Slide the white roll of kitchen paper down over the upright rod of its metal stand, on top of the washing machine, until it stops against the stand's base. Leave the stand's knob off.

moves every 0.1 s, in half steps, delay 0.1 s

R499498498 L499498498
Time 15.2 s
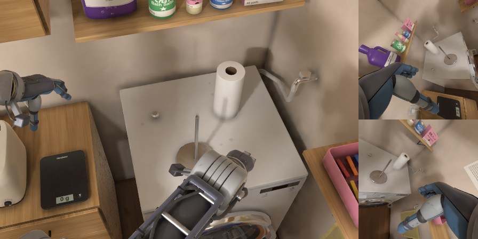C554 R528682339500600500552500585081t513490603i518589604m503590605r489590602e469625251 L432663371500600500448500415081t513510603i518411604m503411605r489410602e397633274

Lt500501500i500498500
Lt500507497i500492496m500495498r500498499
Lt500514493i500486492m500490494r500492496
Lt499517489i500481487m500482488r500488493
Lt500515488i500485489m500486490r500482487
Lt499509491i500490491m500491493
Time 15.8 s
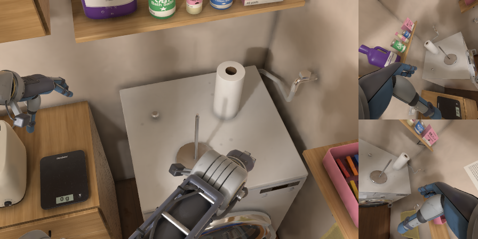C554 R528682339500600500552500585081t513490603i518589604m503590605r489590602e469625251 L432663371500600500448500415081t513522598i518400599m503401600r489403599e397633274

Lt501504495i500495495m500494495
Lr500496497
hold
L503504503500498500500
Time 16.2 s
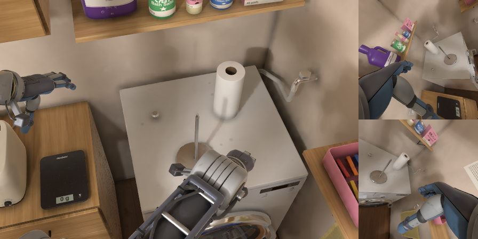C554 R528682339500600500552500585081t513490603i518589604m503590605r489590602e469625251 L432663371500600500448500415081t513531589i518390590m503390592r489390588e397633274

L509510510499494498500
L518520522499490496500
L527528531498484494500
L538538545500478494500
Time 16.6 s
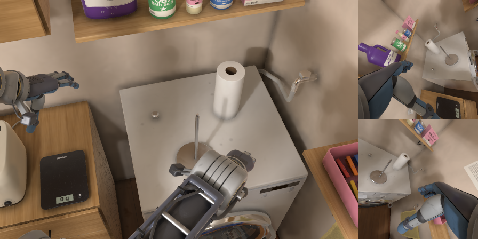C554 R528682339500600500552500585081t513490603i518589604m503590605r489590602e469625251 L434665374501600499451500413081t513531589i518390590m503389591r489389588e399631275

L546550557499474492500
L552556563501472489500
L555558564502470487500
L555558564504470486500
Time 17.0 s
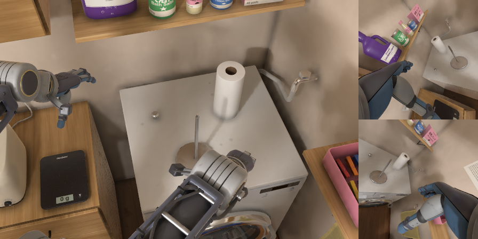C554 R528682339500600500552500585081t513490603i518589604m503590605r489590602e469625251 L444676386507600499468502405081t513531589i518390590m503389591r489389588e408627284

L557560566505472484500
L557560566506474481500
L555558564506476481500
L555558564508478479500
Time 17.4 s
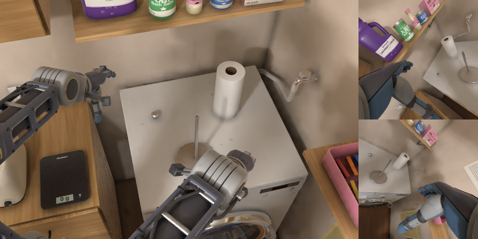C554 R528682340500600500552500585081t513490603i518589604m503590605r489590602e469625251 L457689400519598505489507401081t513531589i518390590m503389591r489389588e419623298

L555560564507478477500
L555560564506480475500
L553558565506482473500
L553560565505486471500
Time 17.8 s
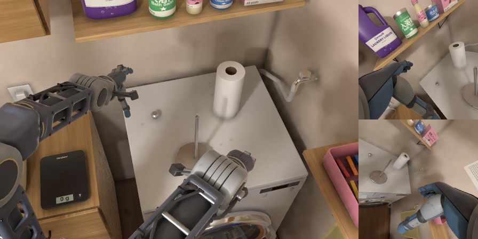C554 R528682340500600500552500585081t513490603i518589604m503590605r489590602e469625251 L469702415533593513507511401081t513531589i518390590m503389591r489389588e429624315

L553560565505486469500
L551560565504488467500
L555560564503490465500
L551558565503492463500
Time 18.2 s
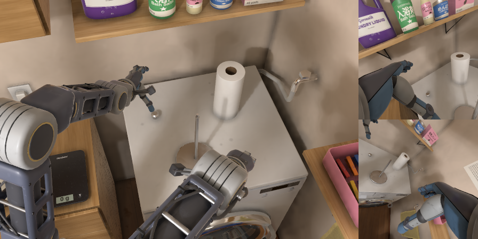C554 R528682340500600500552500585081t513490603i518589604m503590605r489590602e469625251 L481715429551584520519511402081t513531589i518390590m503389591r489389588e436629335

L552558563503494463500
L549556560503496463500
L548556558500500462500
L546554558500502462500e487584595
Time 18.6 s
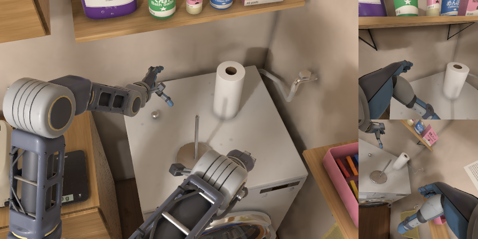C554 R528682340500600500552500585081t513490603i518589604m503590605r489590602e469625251 L493727444571567524526506404081t513531589i518390590m503389591r489389588e437642358

L545554559500502462500e485592589
L547552554501504464500
L543552553501506464500
L543550553501510464500
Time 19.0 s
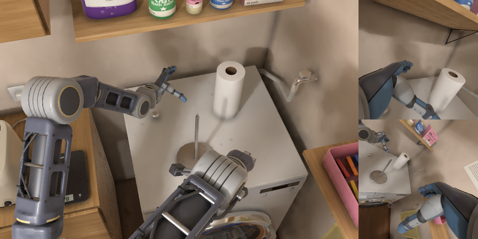C554 R528682340500600500552500585081t513490603i518589604m503590605r489590602e469626251 L504738456587545522525499403081t513531589i518390590m503389591r489389588e433661377

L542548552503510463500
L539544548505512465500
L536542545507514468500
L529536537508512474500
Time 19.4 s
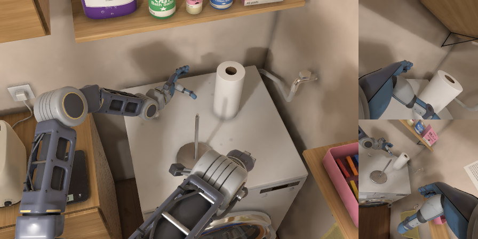C554 R528682340500600500552500585081t513490603i518589604m503590605r489590602e469626251 L514748468597520515516495401081t513531589i518390590m503389591r489389588e428689390

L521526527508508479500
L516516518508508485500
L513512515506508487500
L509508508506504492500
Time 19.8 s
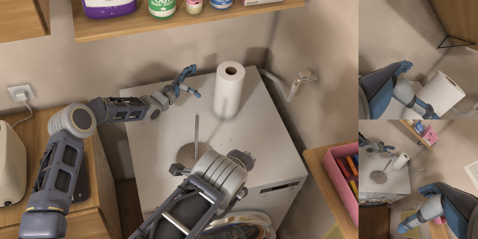C554 R528682340500600500552500585081t513490603i518589604m503590605r489590602e469626251 L519754474600504508508498400081t513531589i518390590m503389591r489389588e429710394

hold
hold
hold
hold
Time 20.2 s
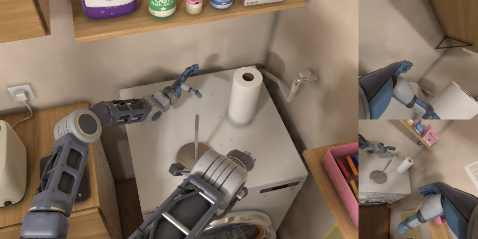C554 R528682340500600500552500585081t513490603i518589604m503590605r489590602e469626251 L520755475600500506506500400081t513531589i518390590m503389591r489389588e431715394

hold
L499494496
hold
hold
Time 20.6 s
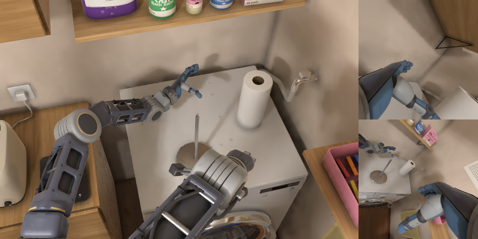C554 R528682340500600500552500585081t513490603i518589604m503590605r489590602e469626251 L520755475600500507507500400081t513531589i518390590m503389591r489389588e431714394

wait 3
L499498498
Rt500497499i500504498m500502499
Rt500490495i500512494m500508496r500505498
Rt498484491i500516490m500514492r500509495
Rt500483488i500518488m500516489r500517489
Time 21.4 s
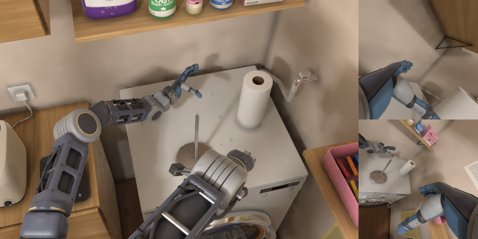C554 R528682340500600500552500585081t512487602i518591603m503592604r489591602e469626251 L520755475600500507507500400081t513531589i518390590m503389591r489389588e431714394

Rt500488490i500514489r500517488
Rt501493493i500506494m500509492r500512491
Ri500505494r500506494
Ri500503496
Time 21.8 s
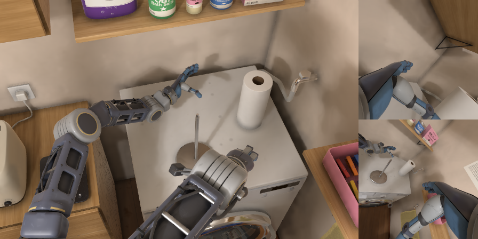C554 R528682340500600500552500585081t512470590i518608593m503608593r489609590e469626251 L520755475600500507507500400081t513531589i518390590m503389591r489389588e431714394

R499500498r500501499
R502504506503504501500 L492496494
R507510515505508503500 L481496487
R512518523508512504500 L464496480
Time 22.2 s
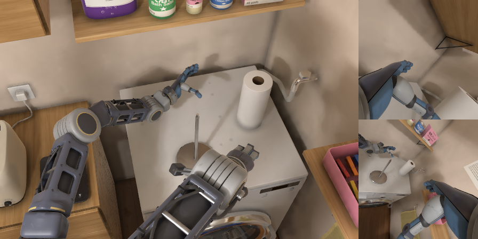C554 R528682340500600500553500585081t513469589i518610589m503611590r489611588e469625251 L520755475600500507507500400081t513531589i518390590m503389591r489389588e430714394

R517526532511516507500 L448496471
R522534543516522510500 L431494462
R526542555520526510500 L421492452
R530546560520528510500 L418490447
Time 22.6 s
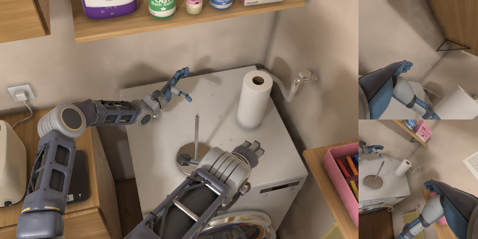C554 R532688348495600508563497578081t513469589i518611589m503611590r489611588e473624258 L509754469600500507507500400081t513531589i518390590m503389591r489389588e420708394

R531548563521528512500 L418490441
R532550565523526513500 L418490436
R531548563523524512500 L425488436
R526542555520522510500 L440490444
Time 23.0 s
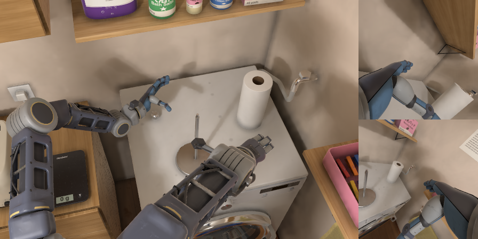C554 R539698362489596525578492562081t513469589i518611589m503611590r489611588e483623271 L492753457600500507507500400081t513531589i518390590m503389591r489389588e403699390

R523534545518518509500 L453490452
R522532541518514509500 L458490455
R520532542518514509500 L464490459
R521534544518514509500 L470492466
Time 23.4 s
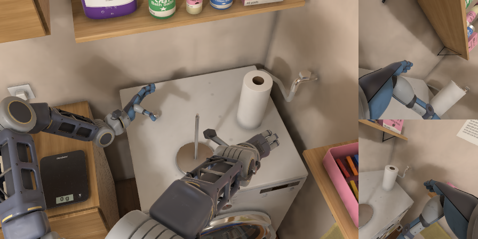C554 R544707374487591539586491550081t513469589i518611589m503611590r489611588e492624282 L480751447600500507507500400081t513531589i518390590m503389591r489389588e393693386

R522534548520514508500 L474494471
R530542553523518512500e518528580 L477496476
R533550563526518515500e525536591 L483496480
R533556569530516515500e534546592 L490496489
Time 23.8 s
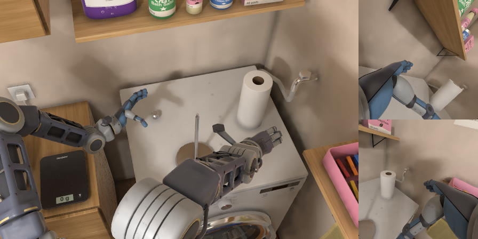C554 R549715385485583553592491539081t513469589i518611589m503611590r489611588e495629297 L474750441600500507507500400081t513531589i518390590m503389591r489389588e388690383

R535556569530516515500e541552588
R535556569532514515500e546558582
R534554571532512515500e548564577
R533556569532510515500e551572572
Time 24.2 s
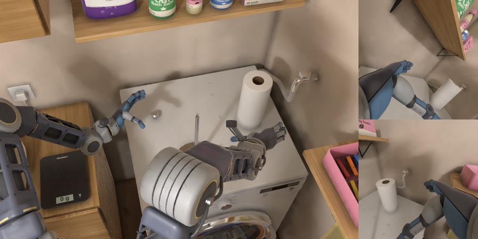C554 R556727402484568572596495527081t513469589i518611589m503611590r489611588e504639316 L473750439600500507507500400081t513531589i518390590m503389591r489389588e387689382

R533554569533508512500e553578565
R532554567535508512500
R532552565536506514500
R529550564535502512500
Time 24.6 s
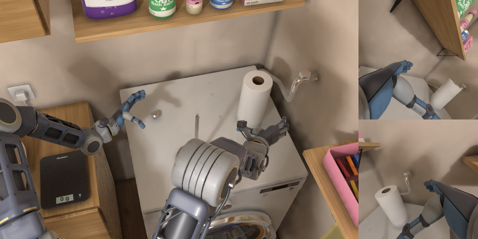C554 R563738418483547587598499520081t513469589i518611589m503611590r489611588e515656330 L473750440600500507507500400081t513531589i518390590m503389591r489389588e387689382

R531550562535500510500
R527548558537498509500
R526544553534496508500
R520534542529496505500
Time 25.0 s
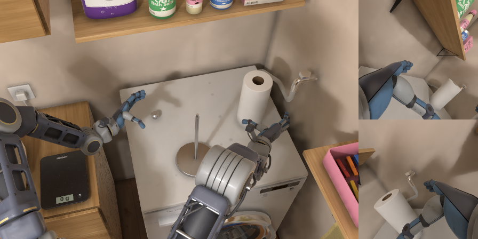C554 R570748432480521596598502520081t513469589i518611589m503611590r489611588e526677339 L473750440600500507507500400081t513531589i518390590m503389591r489389588e387689382

R516524530524498503500
R511516522517498501500
R507512515513498500500
R504504507508498499500
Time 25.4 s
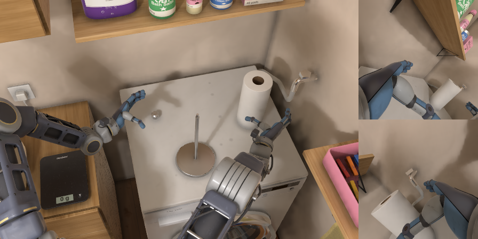C554 R573754440477504597597501523081t513469589i518611589m503611590r489611588e532694342 L473750440600500507507500400081t513531589i518390590m503389591r489389588e387689382

hold
R499496498
hold
hold
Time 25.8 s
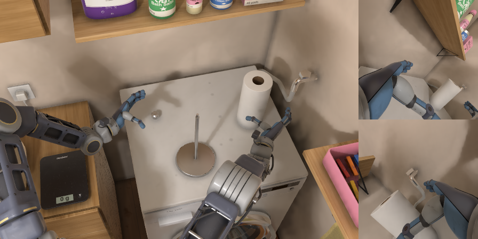C554 R574755441477500597597500523081t513469589i518611589m503611590r489611588e532698342 L473750440600500507507500400081t513531589i518390590m503389591r489389588e387689382

hold
hold
R499496496
hold
R501496496
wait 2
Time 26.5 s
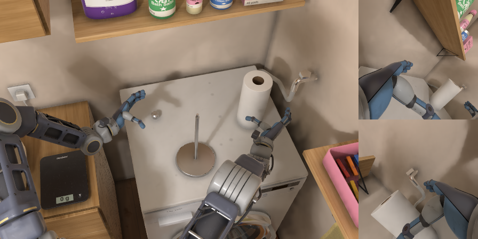C554 R574755440477500597597500523081t513469589i518611589m503611590r489611588e532697342 L473750440600500507507500400081t513531589i518390590m503389591r489389588e387689382

R497498505t500505506i500489509m500489509r500489508
R495498512t500510509i500492507m500492507r500493506
R492498526t500509507i500496503m500498501r500495504
R491498537t500500499i500495503m500496502r500496503
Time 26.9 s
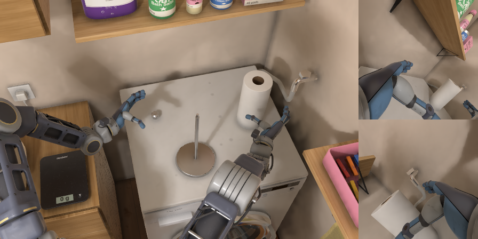C554 R573755442477500597597500523081t513473594i518604595m503604596r489604593e532698342 L473750440600500507507500400081t513531589i518390590m503389591r489389588e387689382

R487498551t500504502i500495503m500495503r500495503
R485496557t500507504i500492504m500495502r500496503
R486498553t500497498i500498502m500497503
R488498546t500501500
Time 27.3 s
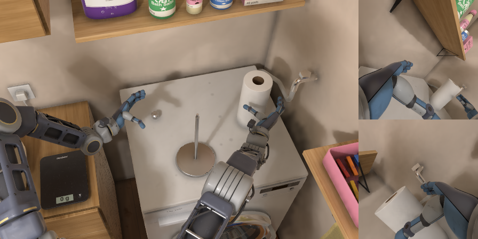C554 R571755452477500597597500523081t513479597i518599598m503600599r489600596e529705345 L473750440600500507507500400081t513531589i518390590m503389591r489389588e387689382

R491498537t500501500i500502499m500501500
R493496530t500514506i500492503m500496501
R494496521t500499500i500499500m500499500
R496498514t500501501i500498501
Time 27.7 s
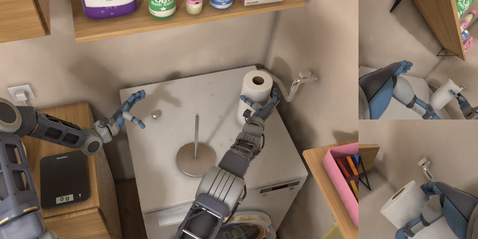C554 R569755461476500597597500524081t513481599i518597599m503599599r489600597e526714348 L473750440600500507507500400081t513531589i518390590m503389591r489389588e387689382

Rt500509503i500495502m500496502r500495503
R498498501t500498499i500503499m500501500r500499500
Rr500500499
Rt500493497
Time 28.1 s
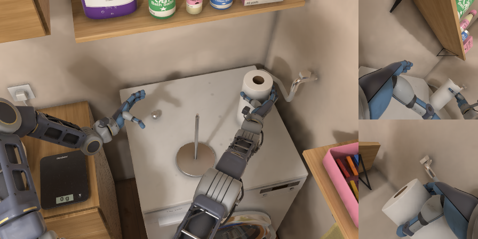C554 R569755463477500597597500523081t512486601i517594601m503596601r489597598e525717348 L473750440600500507507500400081t513531589i518390590m503389591r489389588e387689382

Rt500497499
Rt500503502i500494503m500495503r500497503
Rt500505503m500495503r500497503
Rt500506503i500494503m500495503r500496503
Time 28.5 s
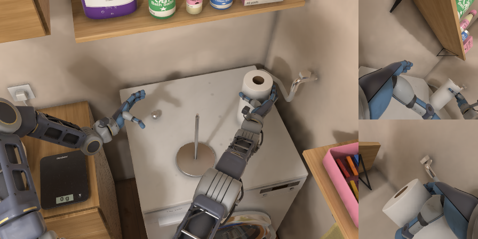C554 R569755464477500597597500523081t513481599i518596600m503597601r489598598e524717348 L473750440600500507507500400081t513531589i518390590m503389591r489389588e387689382

Ri500501500m500495503r500494503
Rm500495502r500494503
Ri500499500m500499500r500494502
Rt500508502i500496501r500499500
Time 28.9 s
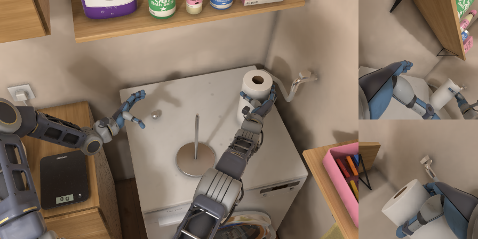C554 R569755464477500597597500523081t512484601i518596601m503593604r489592601e524717348 L473750440600500507507500400081t513531589i518390590m503389591r489389588e387689382

Rt500514504i500493503m500498500r500499500
Rt500517504i500493503m500496501
Rt500514504m500495501
Ri500492502m500495501r500498501
R499490498t500513503m500495501
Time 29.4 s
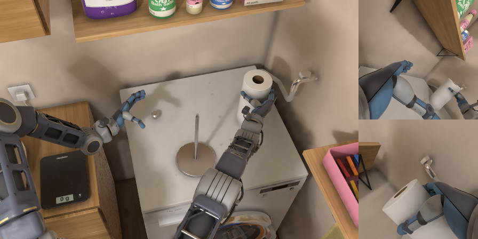C554 R569755464477500597597500523081t513488602i518593602m503592604r489592601e524717348 L473750440600500507507500400081t513531589i518390590m503389591r489389588e387689382

R499480498i500493502m500495501r500498501
R501468497r500497501
R501460496
R499440496e494448502
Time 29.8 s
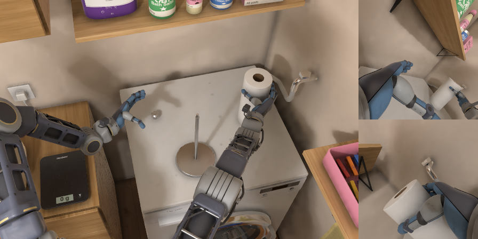C554 R569752464477500597597500523081t512489603i518591602m503591604r489591602e525714348 L473750440600500507507500400081t513531589i518390590m503389591r489389588e387689382

R499422498
R497404497501498502500
R496394493501496502500
R490386489502492499500t501512503i499493503m500493502r501497501
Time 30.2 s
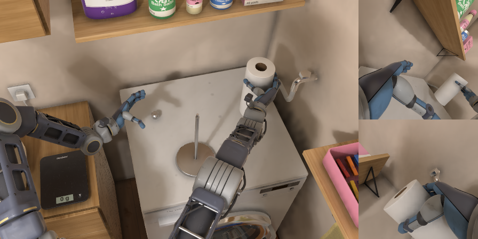C554 R569737463476500597597500524081t512490603i518590603m503591604r489590602e524700347 L473750440600500507507500400081t513531589i518390590m503389591r489389588e387689382

R484386484502490499500t501515504i499489504m500491502
R478388478503488501500r500496501
R470392472503486501500
R460398462503484501500e492412456
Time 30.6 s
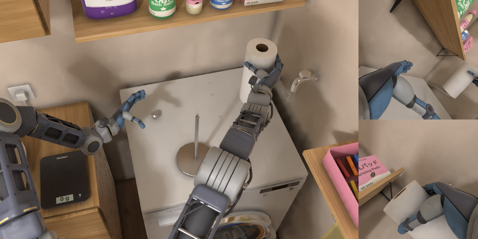C554 R565713461470499595595500530081t512489603i517589604m503588605r490589602e524681341 L473750440600500507507500400081t513531589i518390590m503389591r489389588e387689382

R453406454503484501500
R443416447503484501500
R437426441503484501500
R428440435503484501500
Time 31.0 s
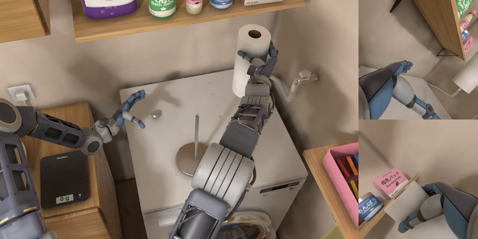C554 R555693452459497591591501541081t512491604i517588604m503588605r489588602e522662331 L473750440600500507507500400081t513531589i518390590m503389591r489389588e387689382

R425450430502486499500
R421462427502486499500
R419470425503488501500
R420482427503490501500t502514503i500493502m501495500r500498500e457448453
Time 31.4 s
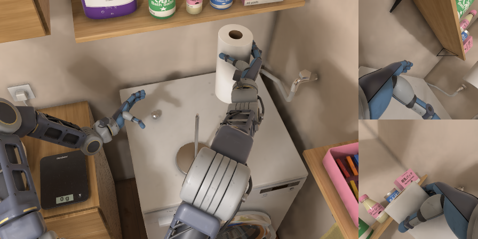C554 R539683437450495586587500550081t512491604i517588604m503587606r489588603e516646318 L473750440600500507507500400081t513531589i518390590m503389591r489389588e387689382

R421488431502492499500
R431492438
R445496448r500497501
R461498464500498500500
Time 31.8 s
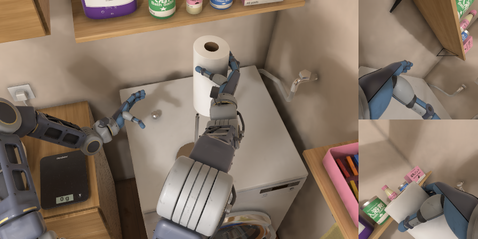C554 R523680423446494584584500554081t513492604i517588604m503587605r489587602e507636308 L473750440600500507507500400081t513531589i518390590m503389591r489389588e387689382

R476498478
R488496489
hold
Rt500514503i501493502
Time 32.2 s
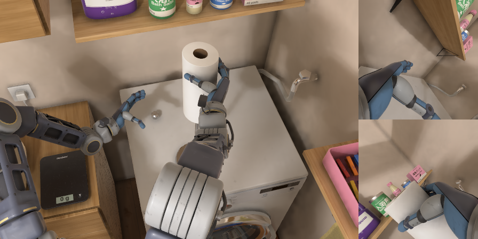C554 R517680418445494583583500555081t513492604i517588604m503587605r489587603e504633305 L473750440600500507507500400081t513531589i518390590m503389591r489389588e387689382

hold
R501498496503500501500
R501502496
R501506496505500503500
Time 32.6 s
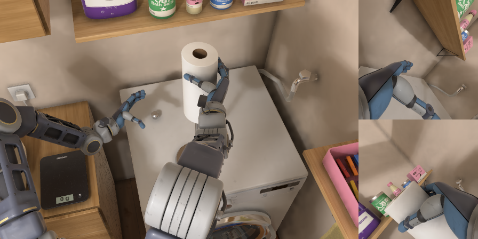C554 R517680418445494583583500555081t512491604i518588605m503587605r489587603e504633305 L473750440600500507507500400081t513531589i518390590m503389591r489389588e387689382

R500516494507500502500
R500528494509500501500
R501534496
R499536496
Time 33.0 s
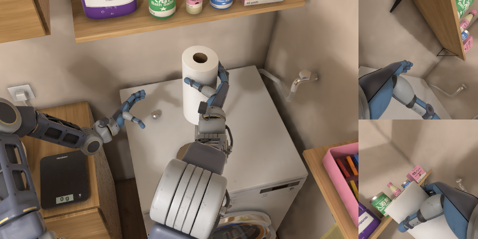C554 R517684417445489583583499555081t512491604i518588605m503587605r489587603e506636308 L473750440600500507507500400081t513531589i518390590m503389591r489389588e387689382

R499540496
R499546498
R499562498
R499574498
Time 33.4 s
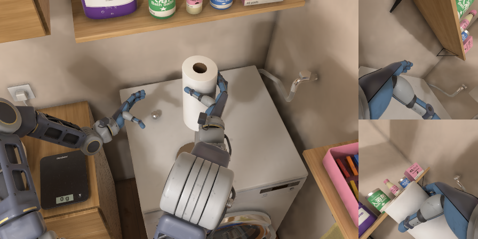C554 R517693417445489583583498555081t512492604i518588605m503587605r489587603e510640313 L473750440600500507507500400081t513531589i518390590m503389591r489389588e387689382

R499586498
R499592496
R499594496t500513503i499493502m501494501e525564557
R499594498e522568556
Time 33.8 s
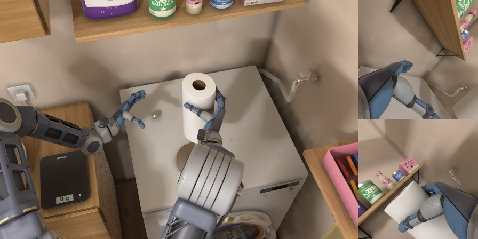C554 R517711417445489583583498555081t512492604i518588605m503587605r489587603e516650323 L473750440600500507507500400081t513531589i518390590m503389591r489389588e387689382

R499594498e523572551
R501592497e524576547
R499590498e520576542
R499584498e516574537
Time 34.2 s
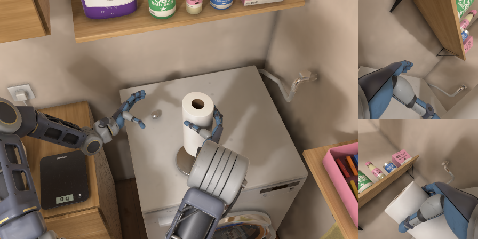C554 R517732417445489583583498555081t512491604i517588605m503587605r489587603e521665335 L473750440600500507507500400081t513531589i518390590m503389591r489389588e387689382

R499568496
R499550496t502513503i500494502
R499536498
R499526498
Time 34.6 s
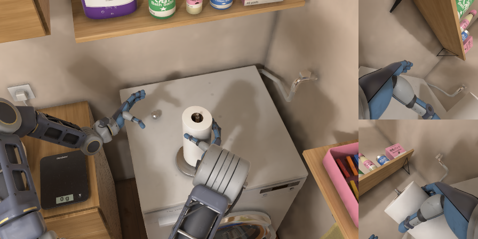C554 R517747417445489583583498555081t512491604i517588604m503587606r489587603e524679341 L473750440600500507507500400081t513531589i518390590m503389591r489389588e387689382

R501516497
R501510497
hold
R499502498
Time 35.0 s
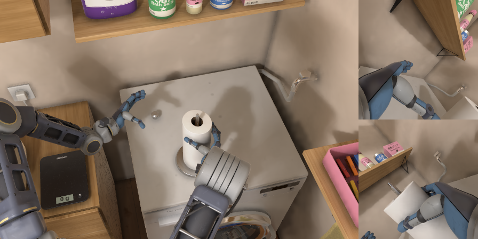C554 R517752417445489583583498555081t513491604i517588604m504587606r489587603e524683342 L473750440600500507507500400081t513531589i518390590m503389591r489389588e387689382

hold
Rt498513503m499496500
Rt498510502i500495501m499497500
Rt499503501i500498500m500499500r500499500
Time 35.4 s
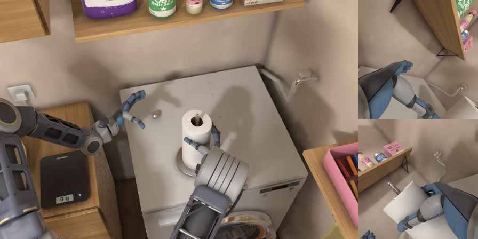C554 R517752417445489583583498555081t514490604i518588605m504586606r489586603e524683342 L473750440600500507507500400081t513531589i518390590m503389591r489389588e387689382

Rt500499500i500501500m501501500r500501500
Rt500498499i500504499m501504500r500504499
Rt500496498i500508496m500506498r500506498
Rt499489493i500516489m500515491r500514493
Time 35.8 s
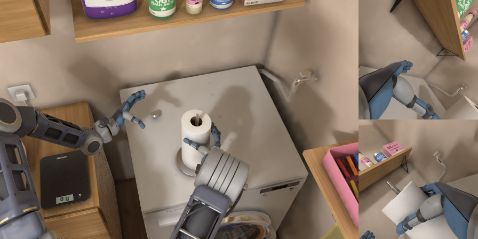C554 R517752417445489583583498555081t515487602i518590604m504589606r489588603e524683342 L473750440600500507507500400081t513531589i518390590m503389591r489389588e387689382

Rt499479485i500519487m499521486r500520487
Rt496483486
Rt496491491i500508493
Rt497498497r500505496
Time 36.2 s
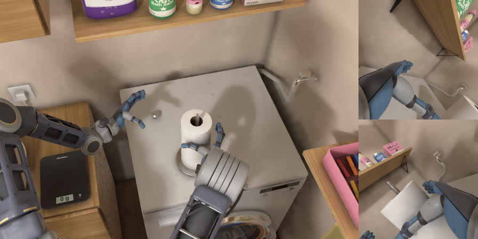C554 R517752417445489583583498555081t512469590i518609592m504609593r489607591e525683342 L473750440600500507507500400081t513531589i518390590m503389591r489389588e387689382

Rt501500500m500501499
R503498491
R509498482
R520496470t501500500
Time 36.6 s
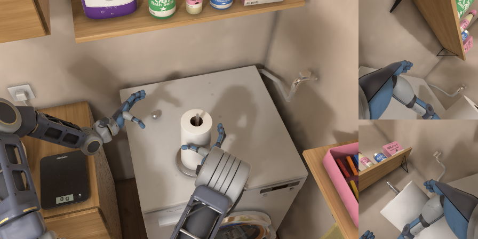C554 R517752416445489583583498555081t512469589i518610589m503611591r489611588e525683342 L473750440600500507507500400081t513531589i518390590m503389591r489389588e387689382

R528492457
R536484442
R543472431e524468469
R546462428e522456463
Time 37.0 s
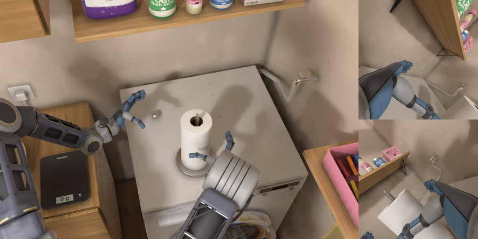C554 R524750406445489583584498555081t513469589i518610589m503611591r489611588e529681338 L473750440600500507507500400081t513531589i518390590m503389591r489389588e387689382

R543458433e519456462
R536462444
R527468455
R519476469
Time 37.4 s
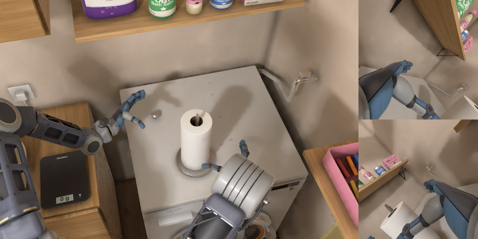C554 R532742393445489583583498555081t513469589i518610589m503611591r489611588e533672331 L473750440600500507507500400081t513531589i518390590m503389591r489389588e387689382

R512484479
hold
R501496496
hold
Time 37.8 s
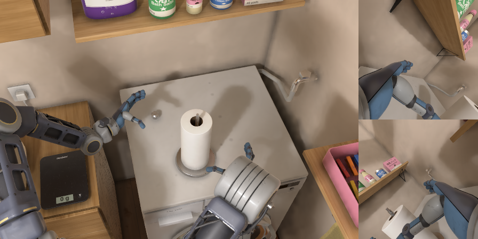C554 R535740390445489583583498555081t513469589i518610589m503611591r489611588e534668327 L473750440600500507507500400081t513531589i518390590m503389591r489389588e387689382

hold
hold
hold
hold
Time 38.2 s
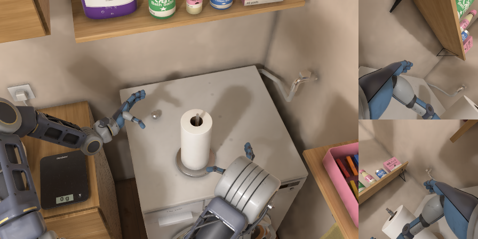C554 R535740390445489583583498555081t513469589i518610589m503611591r489611588e534668327 L473750440600500507507500400081t513531589i518390590m503389591r489389588e387689382

hold
hold
hold
hold
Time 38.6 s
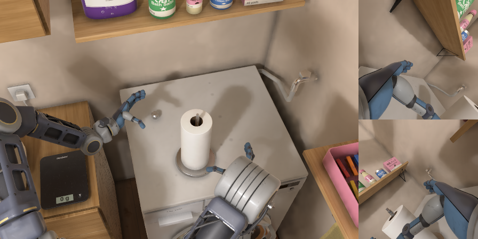C554 R535740390445489583583498555081t513469589i518610589m503611591r489611588e534668327 L473750440600500507507500400081t513531589i518390590m503389591r489389588e387689382

hold
hold
hold
hold
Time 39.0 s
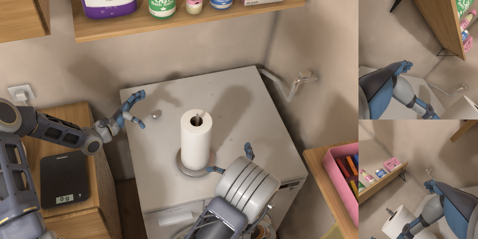C554 R535740390445489583583498555081t513469589i518610589m503611591r489611588e534668327 L473750440600500507507500400081t513531589i518390590m503389591r489389588e387689382

hold
hold
hold
hold
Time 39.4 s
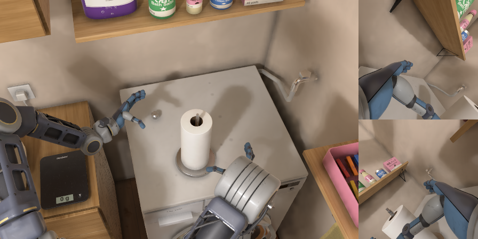C554 R535740390445489583583498555081t513469589i518610589m503611591r489611588e534668327 L473750440600500507507500400081t513531589i518390590m503389591r489389588e387689382

done
